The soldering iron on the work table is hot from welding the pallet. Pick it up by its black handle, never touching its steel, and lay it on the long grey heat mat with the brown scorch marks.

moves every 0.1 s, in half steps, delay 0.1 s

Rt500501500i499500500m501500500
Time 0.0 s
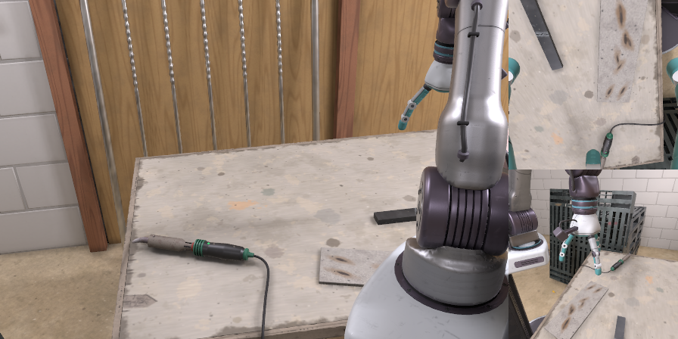C529 R583604473500600501438501421119t500431623i559534623m441534623e570527421

R488504501500498500500t500512500i490494500m510494500
R469508501500496500500t500508502i492496503m508496503
R447514500500494500500t500519503i475486504m525486504
R430518499500492500500t500500499i498499499m502499499
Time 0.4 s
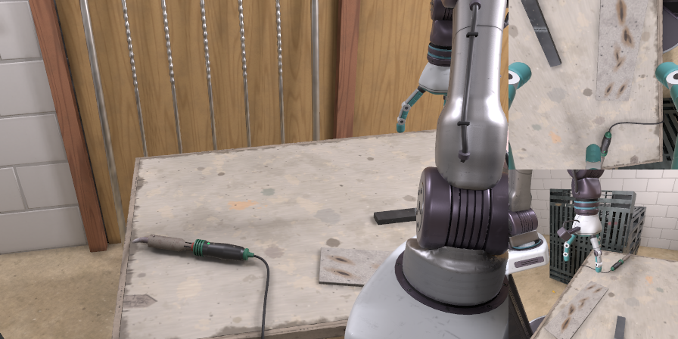C529 R580605473500600501440501420106t500440624i552530625m448530625e569527421

R416524500500492500500i503502497m497502497
R406528500500490500500t500495497i507504496m493504496
R400532502500488500500t500501500i502501499m498501499
R400532502500488500500t500519501i477487499m523487499
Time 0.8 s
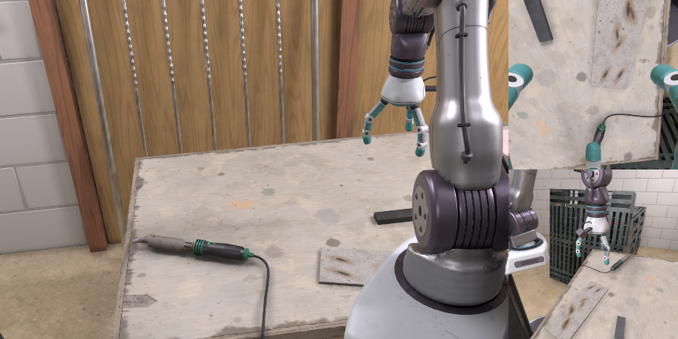C529 R559611473500600501446501416101t500442623i549528624m451528624e560527422

R400534502500490500500t500501500i500500499m500500499
R400536502500490500500i504502499m496502499
R400538502500488500500
R402540501500488500500
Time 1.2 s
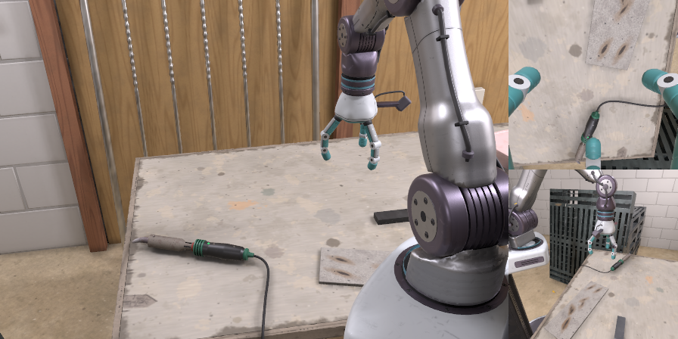C529 R541618473500600500452500412093t500445624i545526624m455526624e553530425

R404542501500490500500
R404546501500490500500
R406548500500490500500
R408550502502488500500
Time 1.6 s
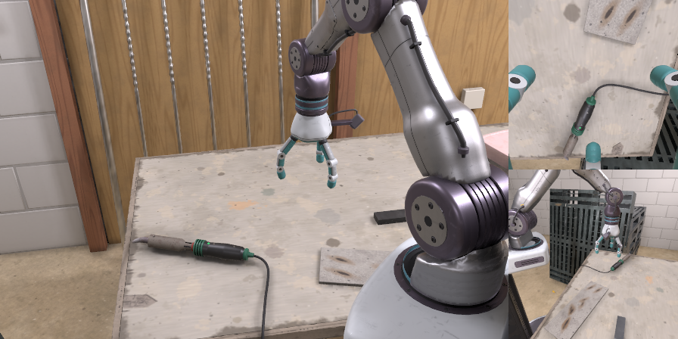C529 R518628473500600499460500409099t500443623i549528623m451528623e539538431

R410554501502490502500
R412558501502490500500
R415562503500490500500
R419566504500490500500
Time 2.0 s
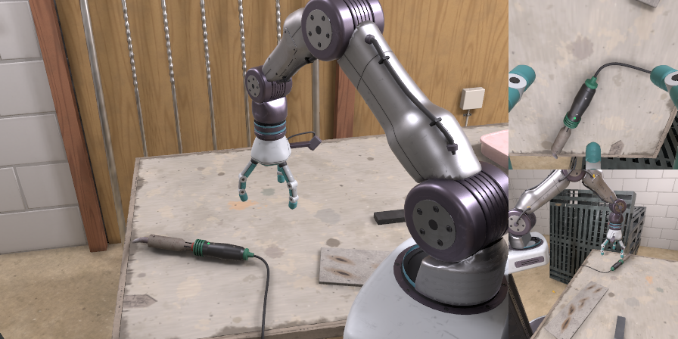C529 R502638473500600499466500406099t500443623i549528623m451528623e529545434

R429568501502492502500
R441564501502494502500
R455554502502494502500
R467544501
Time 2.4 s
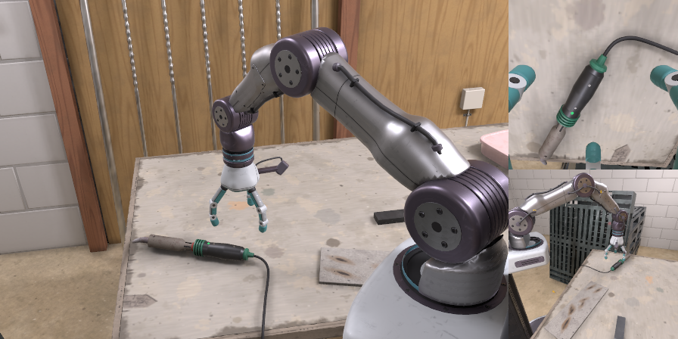C529 R487651472501600499471500404099t500443623i549528623m451528623e518559437

R482528502
hold
hold
R502498500
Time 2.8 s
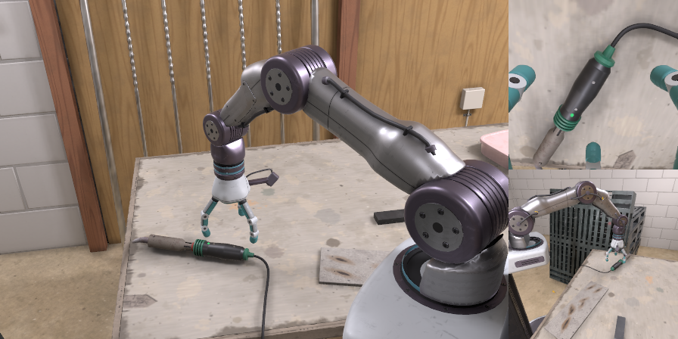C529 R484657473500600500472500404099t500443623i549528623m451528623e515566438

hold
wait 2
R504498501
hold
hold
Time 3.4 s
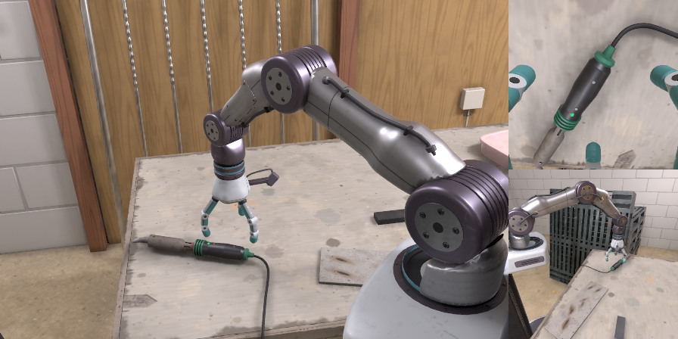C529 R484656473500600500472500404099t500443623i549528623m451528623e515566438

R502500500
R493512497
R483528498
R477546497
R477556499
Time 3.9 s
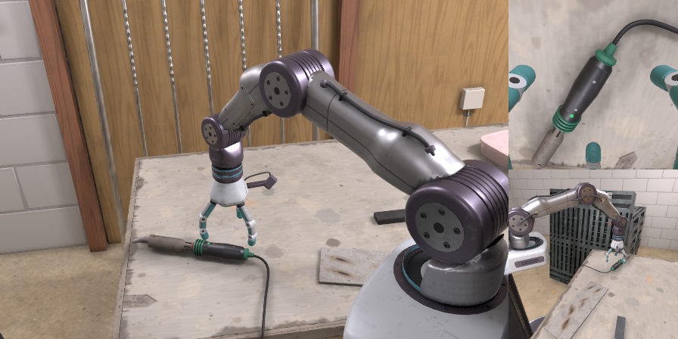C529 R482659472500600500472500404099t500443623i549528623m451528623e514569438

R485554499
R495544503
R501530504
R503520505
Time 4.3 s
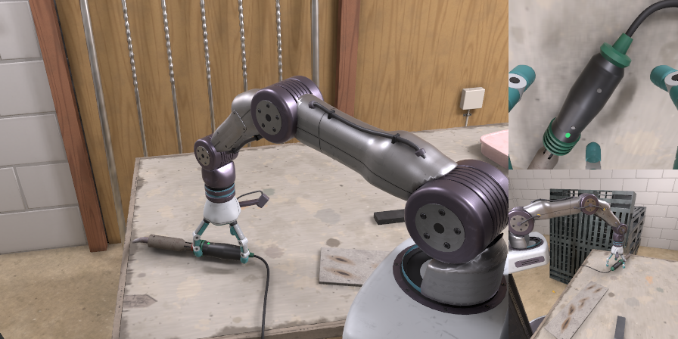C529 R478670472500600500472500404099t500443623i549528623m451528623e511579439

R503510503
hold
R502500500
hold
Rt500510500i492495500m508495500
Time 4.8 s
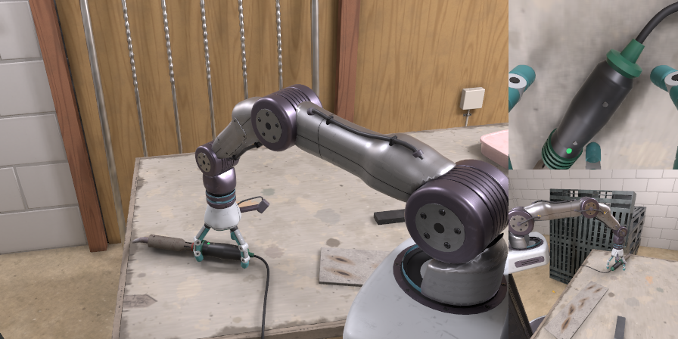C529 R478673473500600500472500404099t500443623i549528623m451528623e511582439

Rt500529500i482489500m518490500
Rt500525503m518490500
Rt500528498i488493500
Rt500533487m499501500
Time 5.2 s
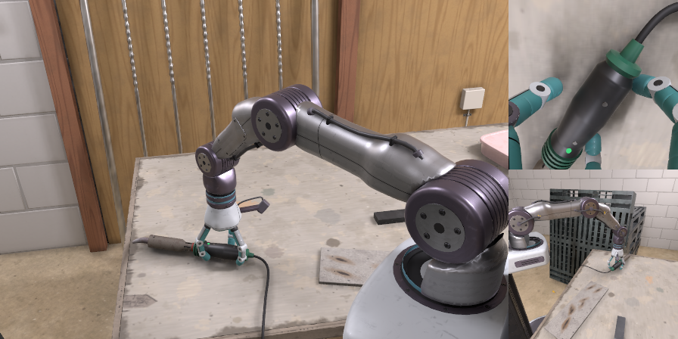C529 R478673473500600500472500404060t500468625i534519623m466520623e511582439

Rt500535480m503498500
Rt500532477i497498500m505497500
Rt500531476i493496499m509495499
Rt500530476i490494497m513492497
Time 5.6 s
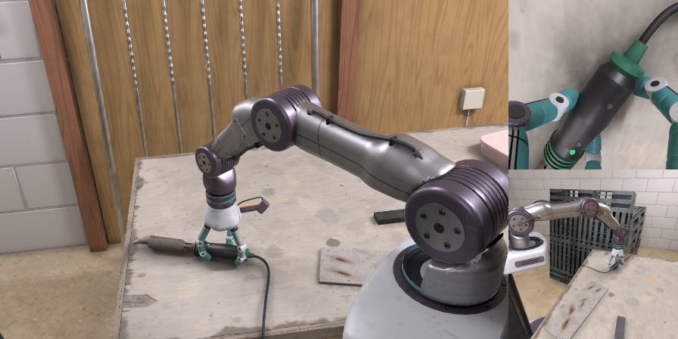C529 R478673473500600500472500404052t500481621i534519624m466520624e511582440

Ri487492497m516491496
Ri485491495m518490495
Ri482490495m520489495
hold
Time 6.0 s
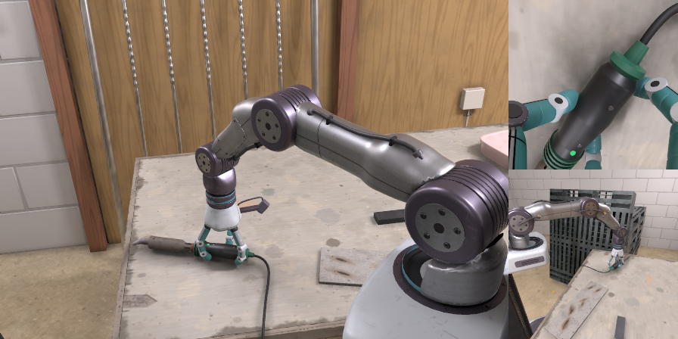C529 R478673473500600500472500404050t500481619i533519623m467519624e511582439

R502496500
R502484500
R504468499500502500500
R512450499500512500500
R522438497500524500500
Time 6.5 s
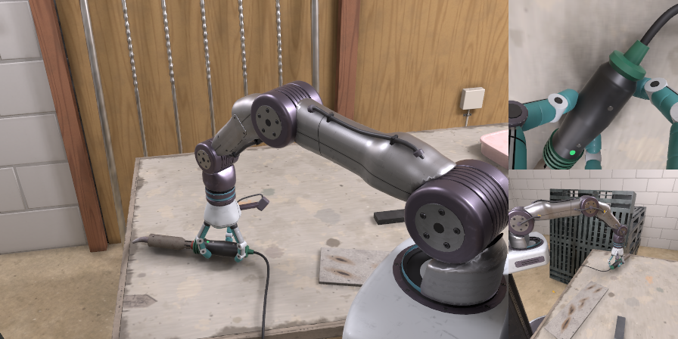C529 R478670473500600500472500404050t500480619i533519623m467519624e511580439

R533440493500538500500
R543454490500550500500
R547468490500556500500
R547476490500556500500
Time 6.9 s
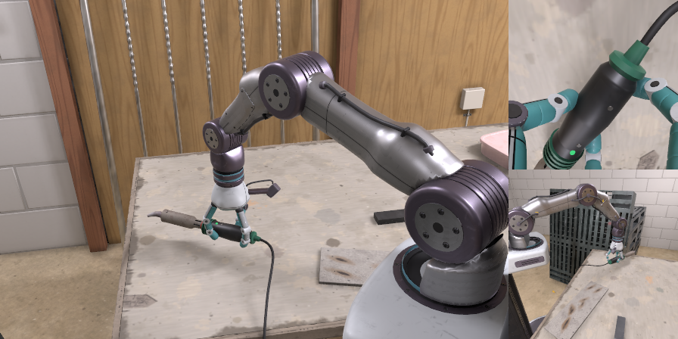C529 R486659472500600500444500417050t500480619i533519623m467519624e516564438

R547484490500556500500
R547488490500556500500
R547490490500556500500
R547490490500556500500
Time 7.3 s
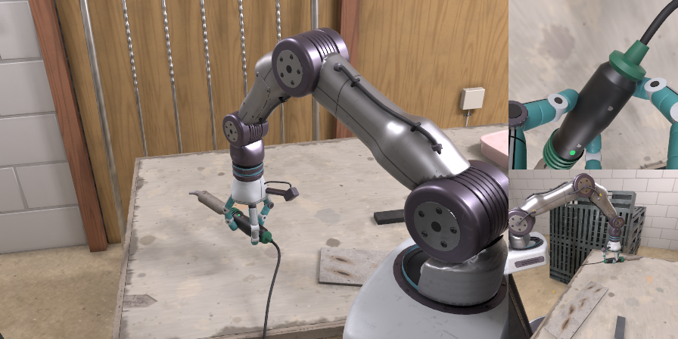C529 R494656470500600500419500442050t500480619i533519623m467519624e520559438

R547492490500556500500
R547492490500556500500
R547494490500556500500
R547494490500556500500
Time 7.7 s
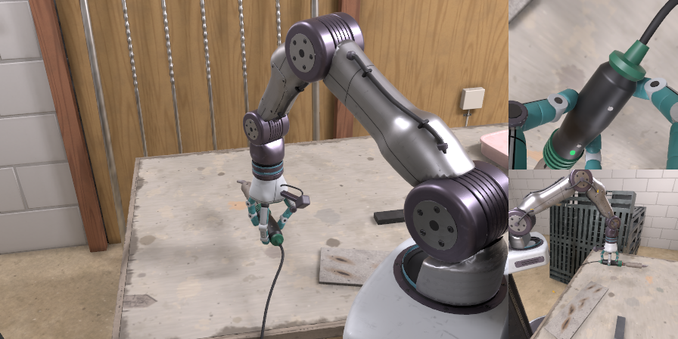C529 R504655468500600500401500484050t500480619i533519623m467519624e526553438

R547496490500556500500
R547496490500556500500
R547496490500556500500
R547498490500556500500
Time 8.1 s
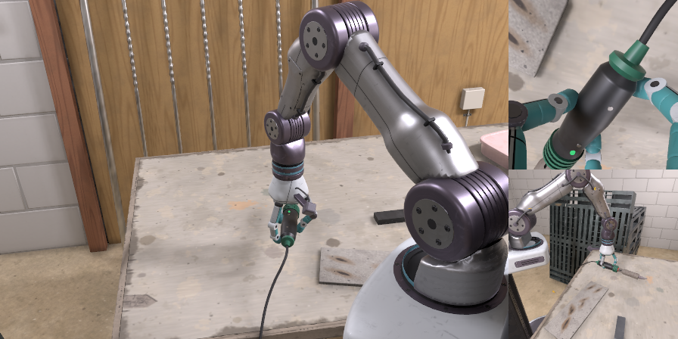C529 R513654466500600500402500519050t500480619i533519623m467519624e530550438

R545498490500556500500
R545498490500556500500
R547500490500556500500
R547500490500554500500
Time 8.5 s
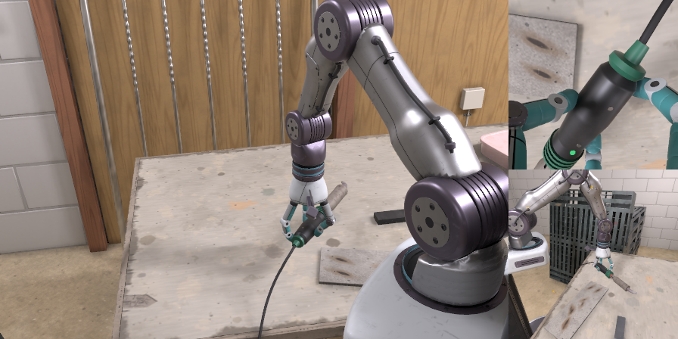C529 R522654464500600500417500556050t500480619i533519623m467519624e535547439

R545502490500556500500
R544502488500556500500
R544504488500556500500
R545506490500556500500
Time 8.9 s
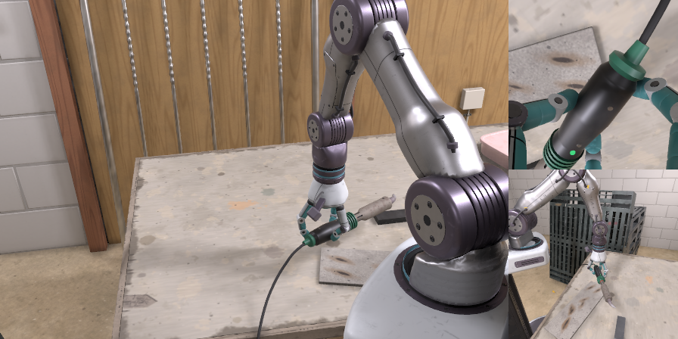C529 R532655462500600500446500584050t500480619i533519623m467519624e540546440

R545508490500556500500
R545512490500554500500
R541522491500548500500
R533530493500542500500
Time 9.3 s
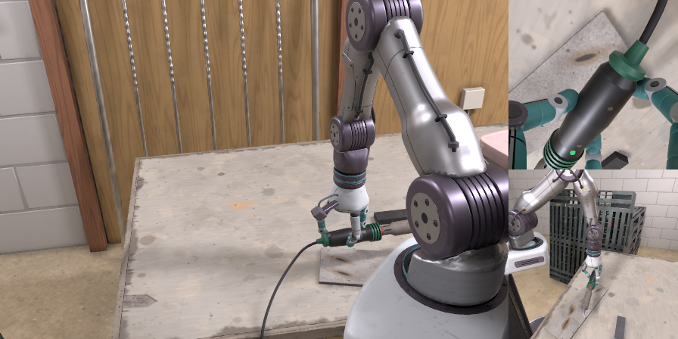C529 R541657460500600500483500599050t500480619i533519623m467519624e546546442

R521534495500528500500
R510532498500514500500
R504520499
hold
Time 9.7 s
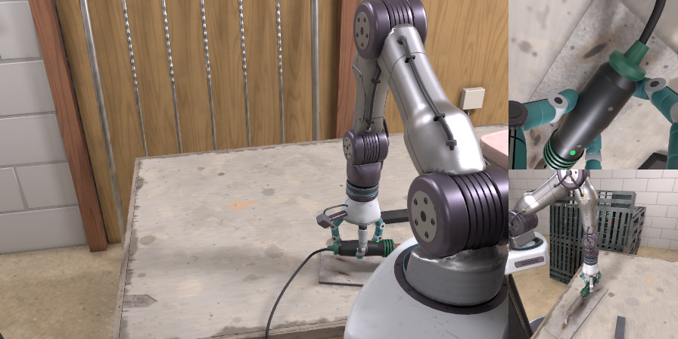C529 R546664459500600500505500600050t500480619i532519623m467519624e549551447

hold
R500498498
hold
R500500500
R500510500
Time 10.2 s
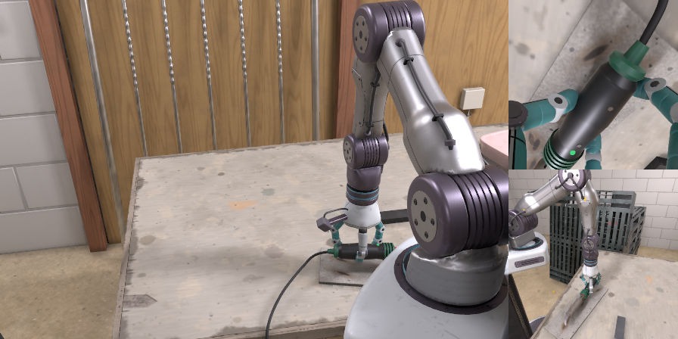C529 R546665459500600500505500600050t500480619i532519623m467519624e549552447

R500520500
R500522500
R500518500
R500512500
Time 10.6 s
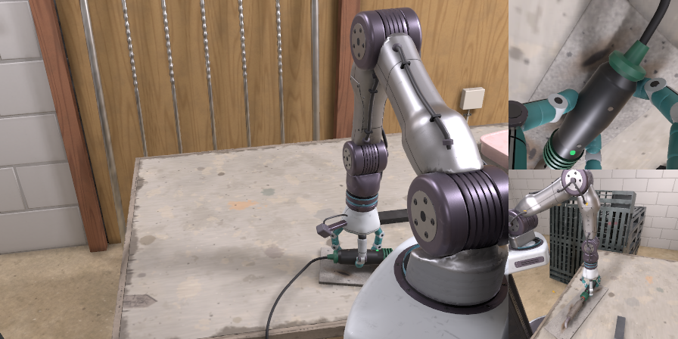C529 R546669459500600500505500600050t500480619i533519623m467519624e548556449

R502508500
hold
hold
R500498498
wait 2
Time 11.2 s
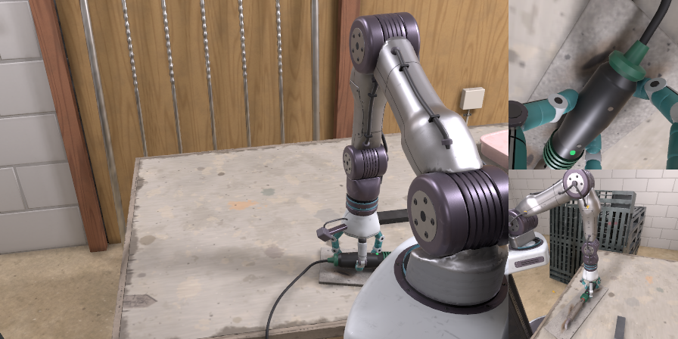C529 R546671459500600500505500600050t500480619i533519623m467519624e548558450

hold
hold
R500498498
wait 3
R500500500
R500504500
R500506500
R500506500
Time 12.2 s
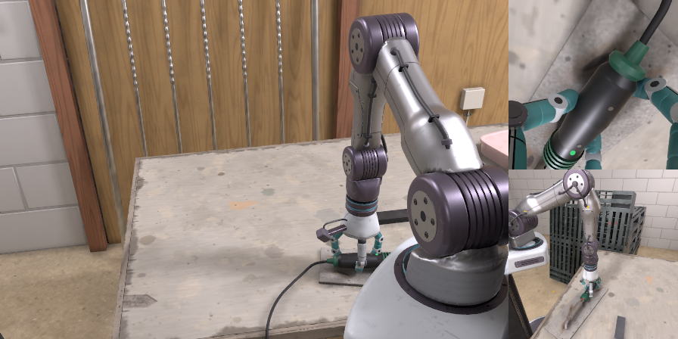C529 R546671459500600500505500600050t500480619i533519623m467519624e548558450

R500498500
hold
hold
hold
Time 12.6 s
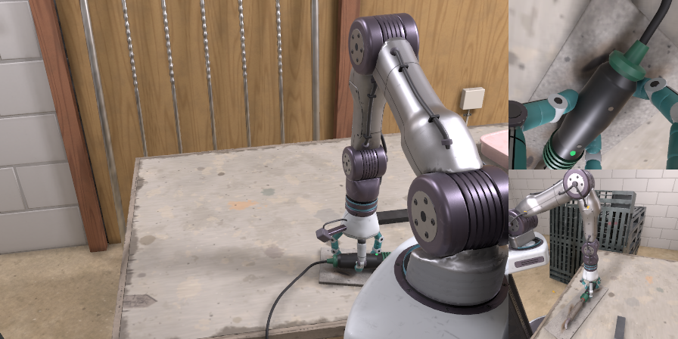C529 R546671459500600500505500600050t500480619i533519623m467519624e548558450

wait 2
Rt500514492i501500500m500500499
Rt500488501
Rt500483500m501500498
Rt500480500m502499498
Rt500492500i499500500m501499499
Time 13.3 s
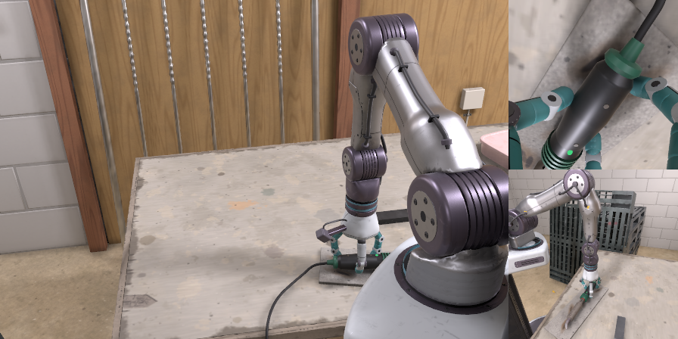C529 R546672459500600500505500600056t500472620i533519623m467519623e548558450

Rt500505501m500500501
Rt500511501
Rt500515500
Rt500519497
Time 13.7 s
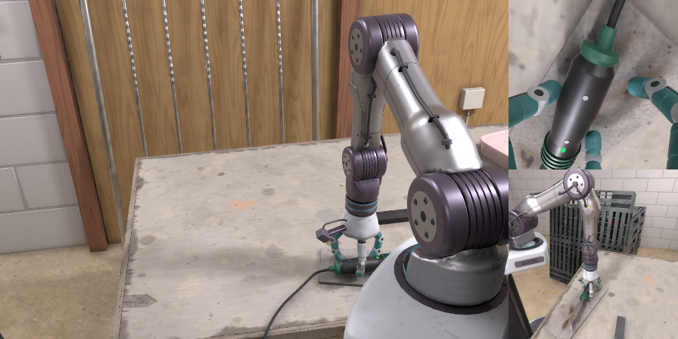C529 R546672459500600500505500600059t500467620i533519623m468519623e548558450

Rt500521495
Rt500518493
Rt500512494m504497500
Rt500507494m507496500
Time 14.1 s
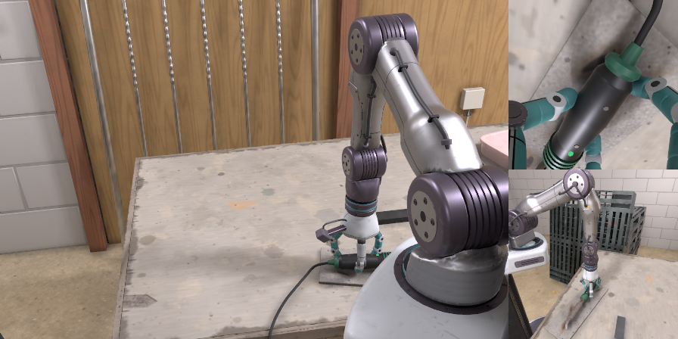C529 R546671459500600500505500600053t500480620i533519623m464521623e548558450

Rt500503495i498499500
Rt500502499i499500500m503498500
Rt500500502i501500500m499501500
R502498498t500499502i503502500m496502500
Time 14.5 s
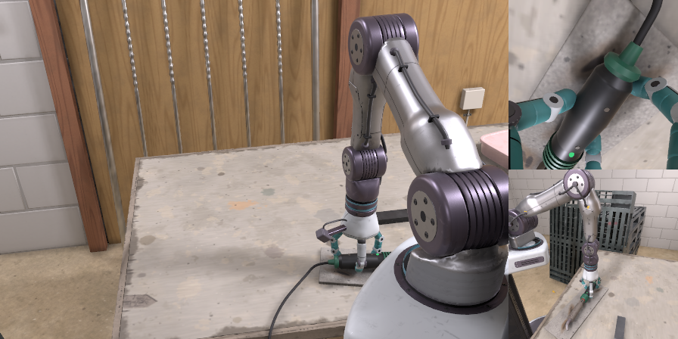C529 R546672459500600500505500600054t500477619i533519623m465520624e548558450

Rt500497501i505503500m495503500
R500498500t500479502i511506500m487507499
Rt500474502i507504500m488507499
R500496500t500479502i503501500m494503500
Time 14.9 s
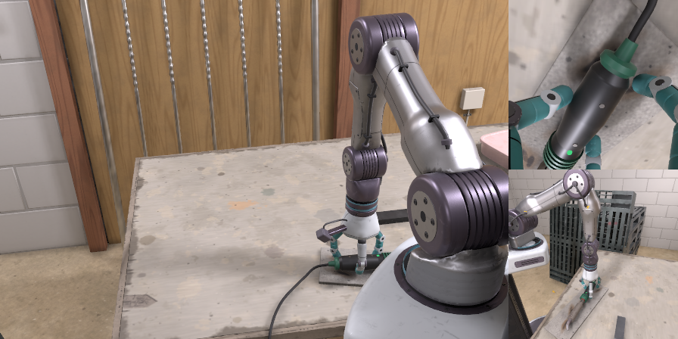C529 R546671459500600500505500600066t500471621i538522623m460523624e548558450

Rt500493501m502499500
R502488500m507496500
R502478500t500502500
R501460496
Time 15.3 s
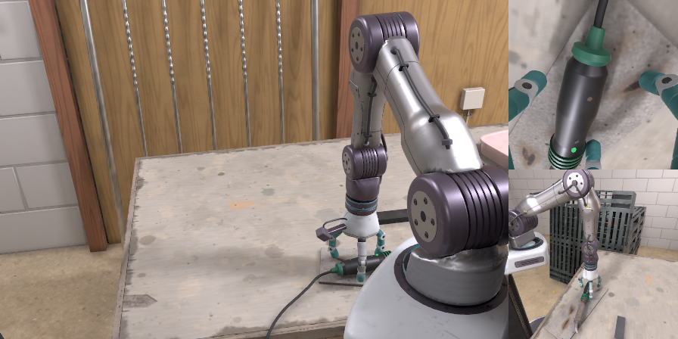C529 R546670459500600500505500600084t500453623i541524623m456525623e548557450

R500442492
R504420481
R506408470
R508414463
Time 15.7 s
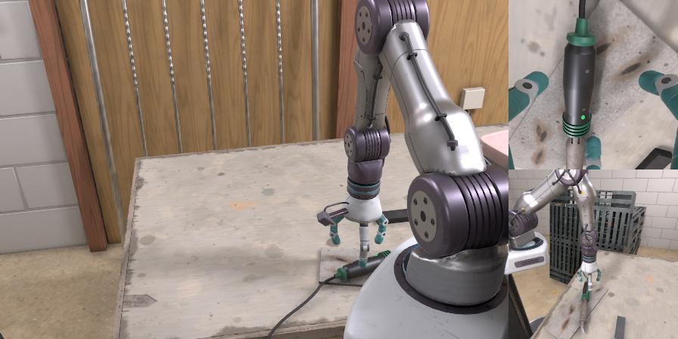C529 R546659457500600500505500600080t500454623i541524623m459523623e549546443

R506432464
R505460476
hold
hold
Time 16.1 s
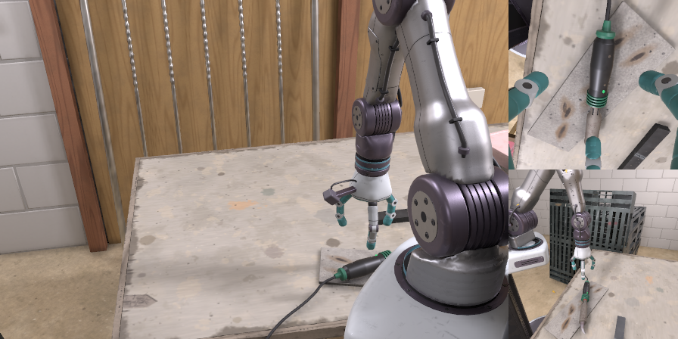C529 R547644450500600500505500600080t500454623i541524623m459523623e552534430

hold
hold
hold
hold
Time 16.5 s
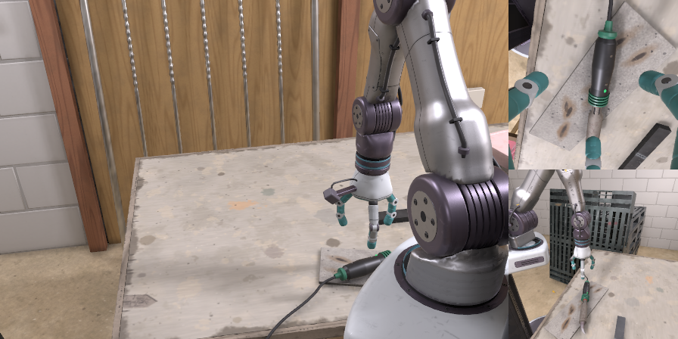C529 R547644451500600500505500600080t500454623i541524623m459523623e552534431

R501504504500492500500t500491500i507504500m493504500
R500512510500482500500t500490500i508505500m492505500
R499522515500472500500
R498530519500466500500
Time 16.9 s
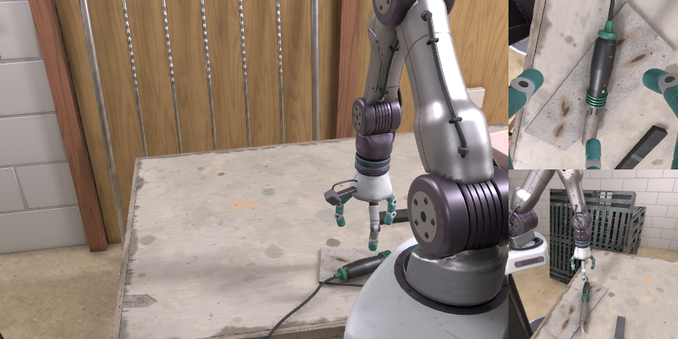C529 R547645451500600500499500600092t500447623i545526624m455526623e551535432

R498540521500462500500
R498552519502464502500
R499568515502470502500
R498578511500476500500
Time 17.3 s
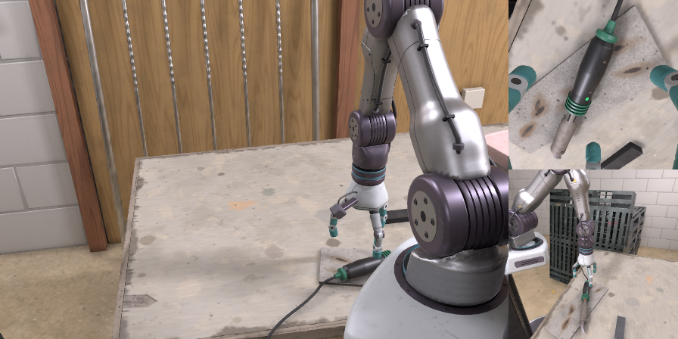C529 R547654455500600500474500597099t500444623i549528623m452528623e550542439

R501572504500484500500
R502558500
R503540495
R503526493
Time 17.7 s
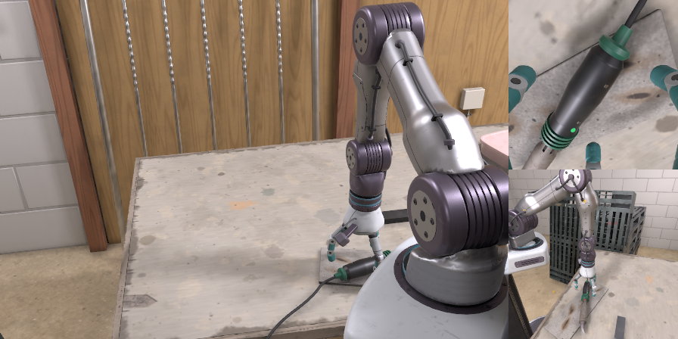C529 R547668457500600500462500593099t500444623i549528623m452528623e549554448

hold
hold
hold
R500500500t500522500i485491500m516491500
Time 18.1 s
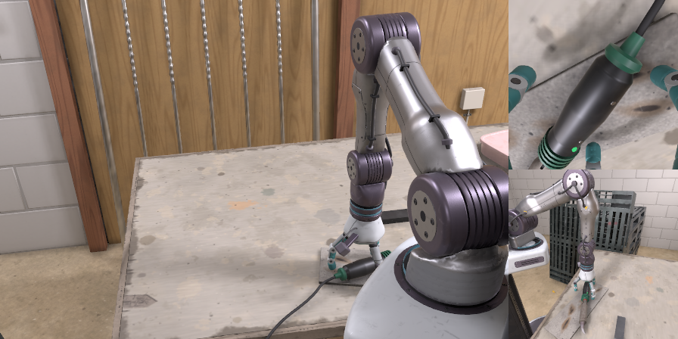C529 R547672456500600500463500593099t500444623i549528623m452528623e549558450

Rt500529501i482490500m518490500
Rt500527502i483490500m516491500
Rt500531492
Rt500535481
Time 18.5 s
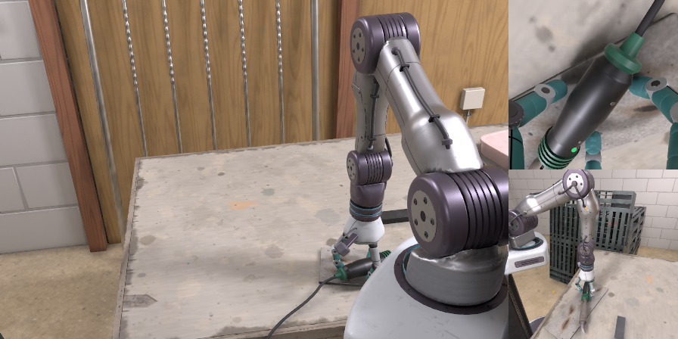C529 R547672456500600500463500593052t500475624i531518624m468518623e548558450

Rt500533478
Rt500531476i496498499m504498499
Rt500530475i493496498m507496498
Ri490494496m510494497
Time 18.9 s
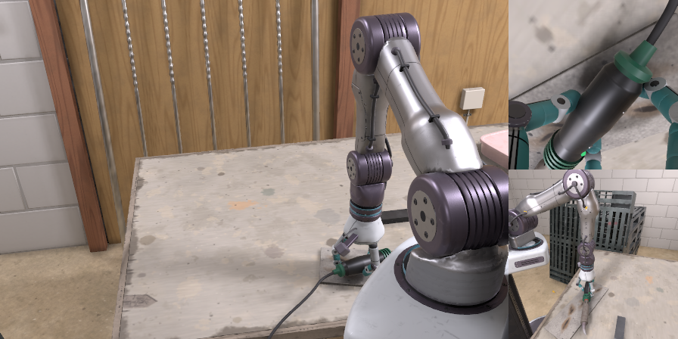C529 R547672456500600500463500593050t500483620i533519624m467519624e548558450

Ri487493496m513493496
Ri485491495m514492495
Ri483490496m516491495
hold
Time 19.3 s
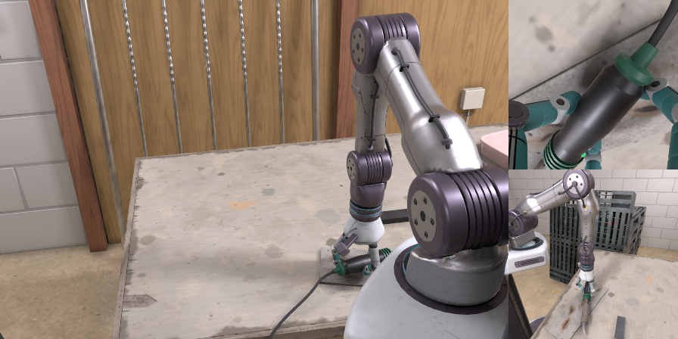C529 R547672456500600500463500593048t500483618i532519622m468519623e548558450

hold
R502486500500502500500
R502474500500504500500
R502470498500512500500
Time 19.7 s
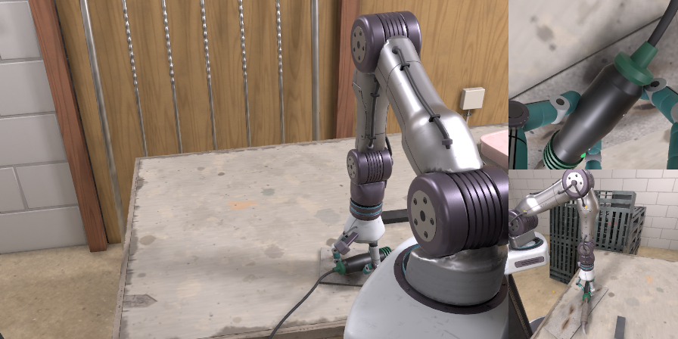C529 R547670456500600500463500593048t500482618i532519622m468519623e549557450

R503474497500522500500
R505482497500530500500
R505490497500536500500
R505496497500538500500
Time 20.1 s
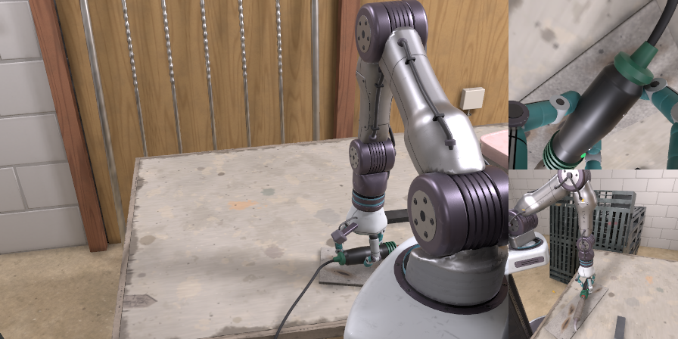C529 R548666455500600500479500598048t500482618i532519622m468519623e550552447

R505498497500536500500
R505502497500532500500
R505504497500528500500
R503510497500522500500
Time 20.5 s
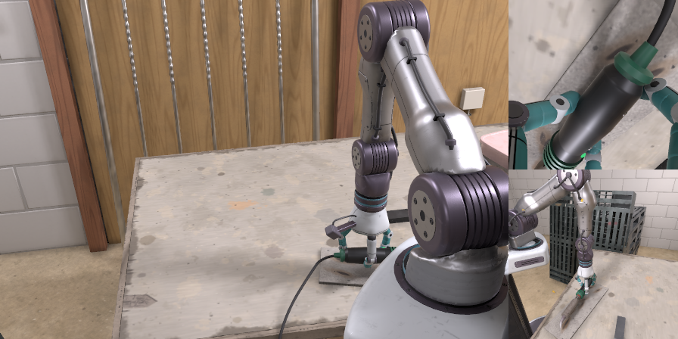C529 R549666455500600500504500600048t500482618i532519622m468519623e550552447

R503514497500514500500
R502510500
R500504500500502500500
R500500500
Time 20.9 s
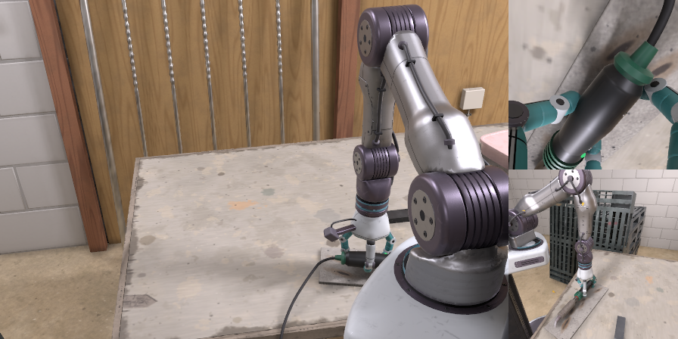C529 R550669455500600500513500599048t500482618i532519622m468519623e551554449

hold
hold
R500504500
R500512500
R500514500
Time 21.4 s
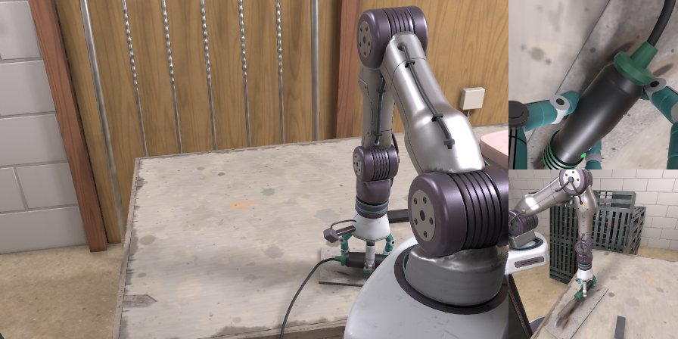C529 R549670454500600500513500599048t500482618i532519622m468519623e551555449

R500510500
R500506500
R500504500
hold
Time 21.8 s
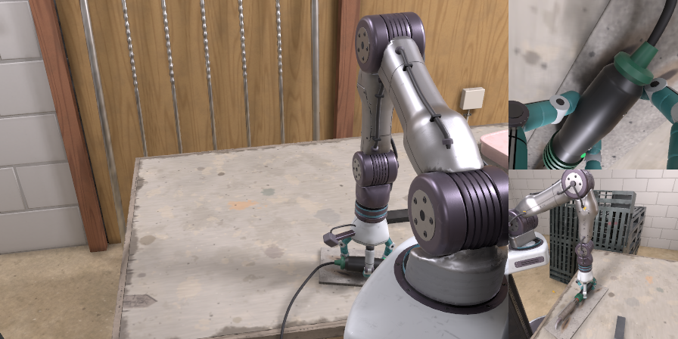C529 R549672455500600500513500599048t500482618i532519622m468519623e550558451

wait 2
Rt500502497i499499501m500500501
Rt500479501i498499502m499500501
Rt500478501i497498502
Rt500476500i496498501
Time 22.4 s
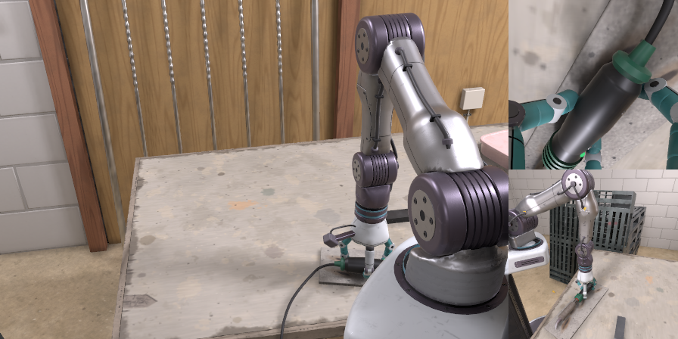C529 R549672455500600500513500599052t500478618i532519623m467519624e550558451

Rt500494502i499500500
R502502500t500503503i501501499m500500499
Rt500507503
R500500500t500506502
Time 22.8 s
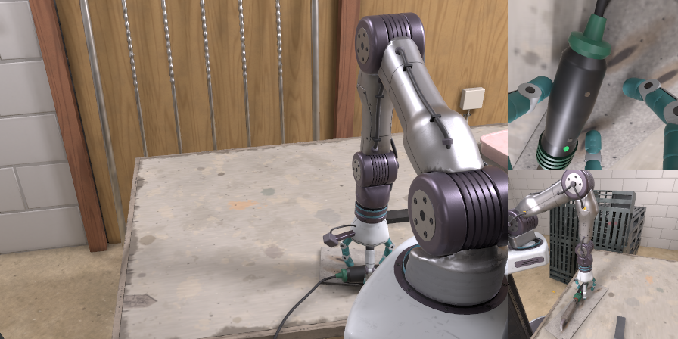C529 R549672455500600500513500599062t500460621i530517624m467519624e550558451

Rt500508502
Rt500511501
Rt500511500
Rt500508499
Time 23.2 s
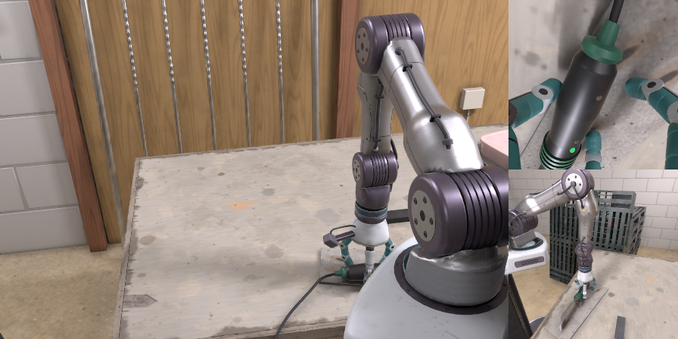C529 R549672454500600500513500599058t500467624i531518623m467519623e550558451

Rt500501498
Rt500492500m503499501
Rt500477499i509505499m492504500
Rt500476499i509505500
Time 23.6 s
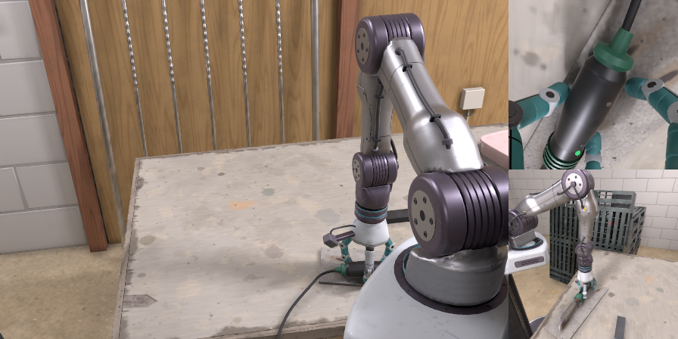C529 R549672455500600500513500599056t500470623i531518623m467519623e550558451

Rt500487500i508505500m493504500
Rt500499500
hold
hold
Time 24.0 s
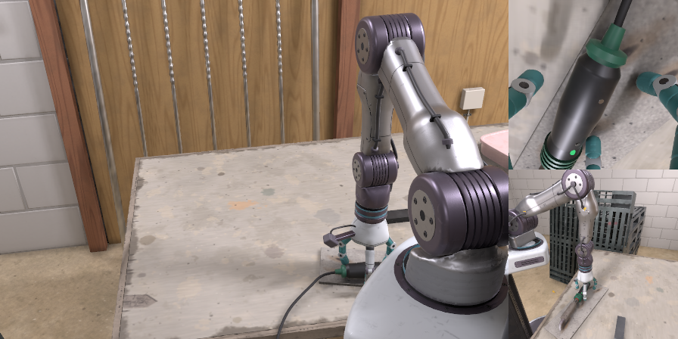C529 R549672455500600500513500599081t500451623i540523623m460523623e550558451

hold
R500498500
hold
R502498498
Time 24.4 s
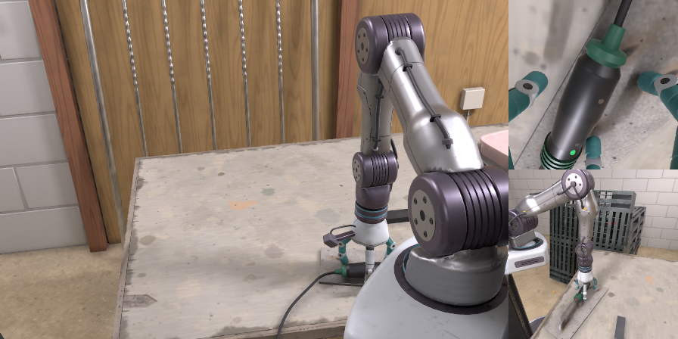C529 R549672455500600500513500599080t500453623i540523623m460523623e550558451

R502498498
R500498500
R500498502
R500496500
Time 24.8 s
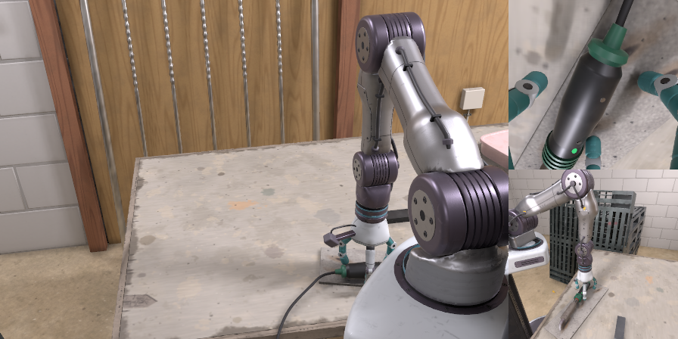C529 R549672454500600500513500599080t500453623i540523623m460523623e550558451

R500490500
R500480498
R502462498
R501442496
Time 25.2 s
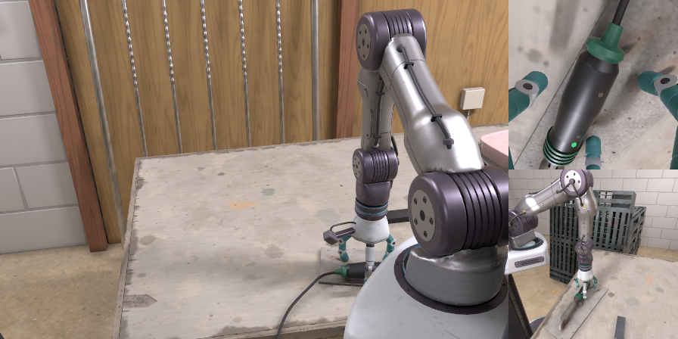C529 R549670454500600500513500599080t500453623i540523623m460523623e551556449

R502422489
R502408483
R504414481
R504430481
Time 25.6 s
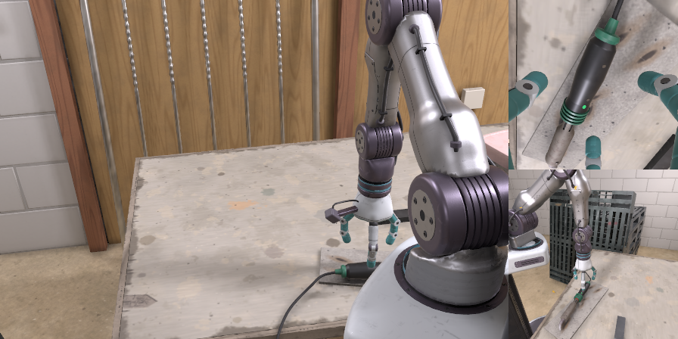C529 R550655453500600501513499599080t500453623i540523623m460523623e552542439

R503458487
R501482494
hold
hold
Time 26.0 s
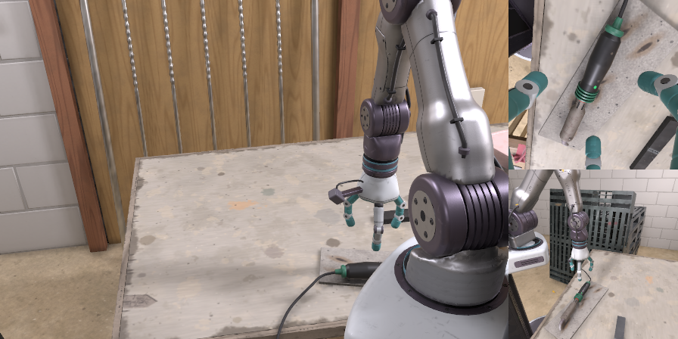C529 R550645450500600500513500599080t500453623i540523623m460523623e553534431

hold
hold
hold
hold
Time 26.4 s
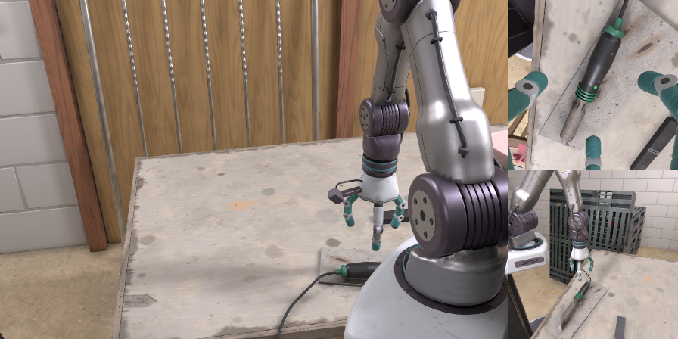C529 R550645450500600500513500599080t500453623i540523623m460523623e553534431

hold
hold
hold
hold
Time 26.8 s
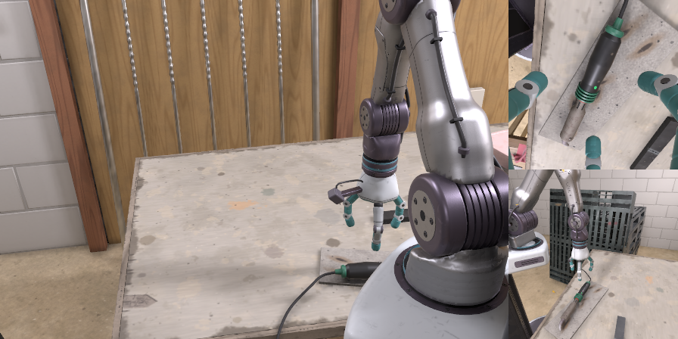C529 R550645450500600500513500599080t500453623i540523623m460523623e553534431

done
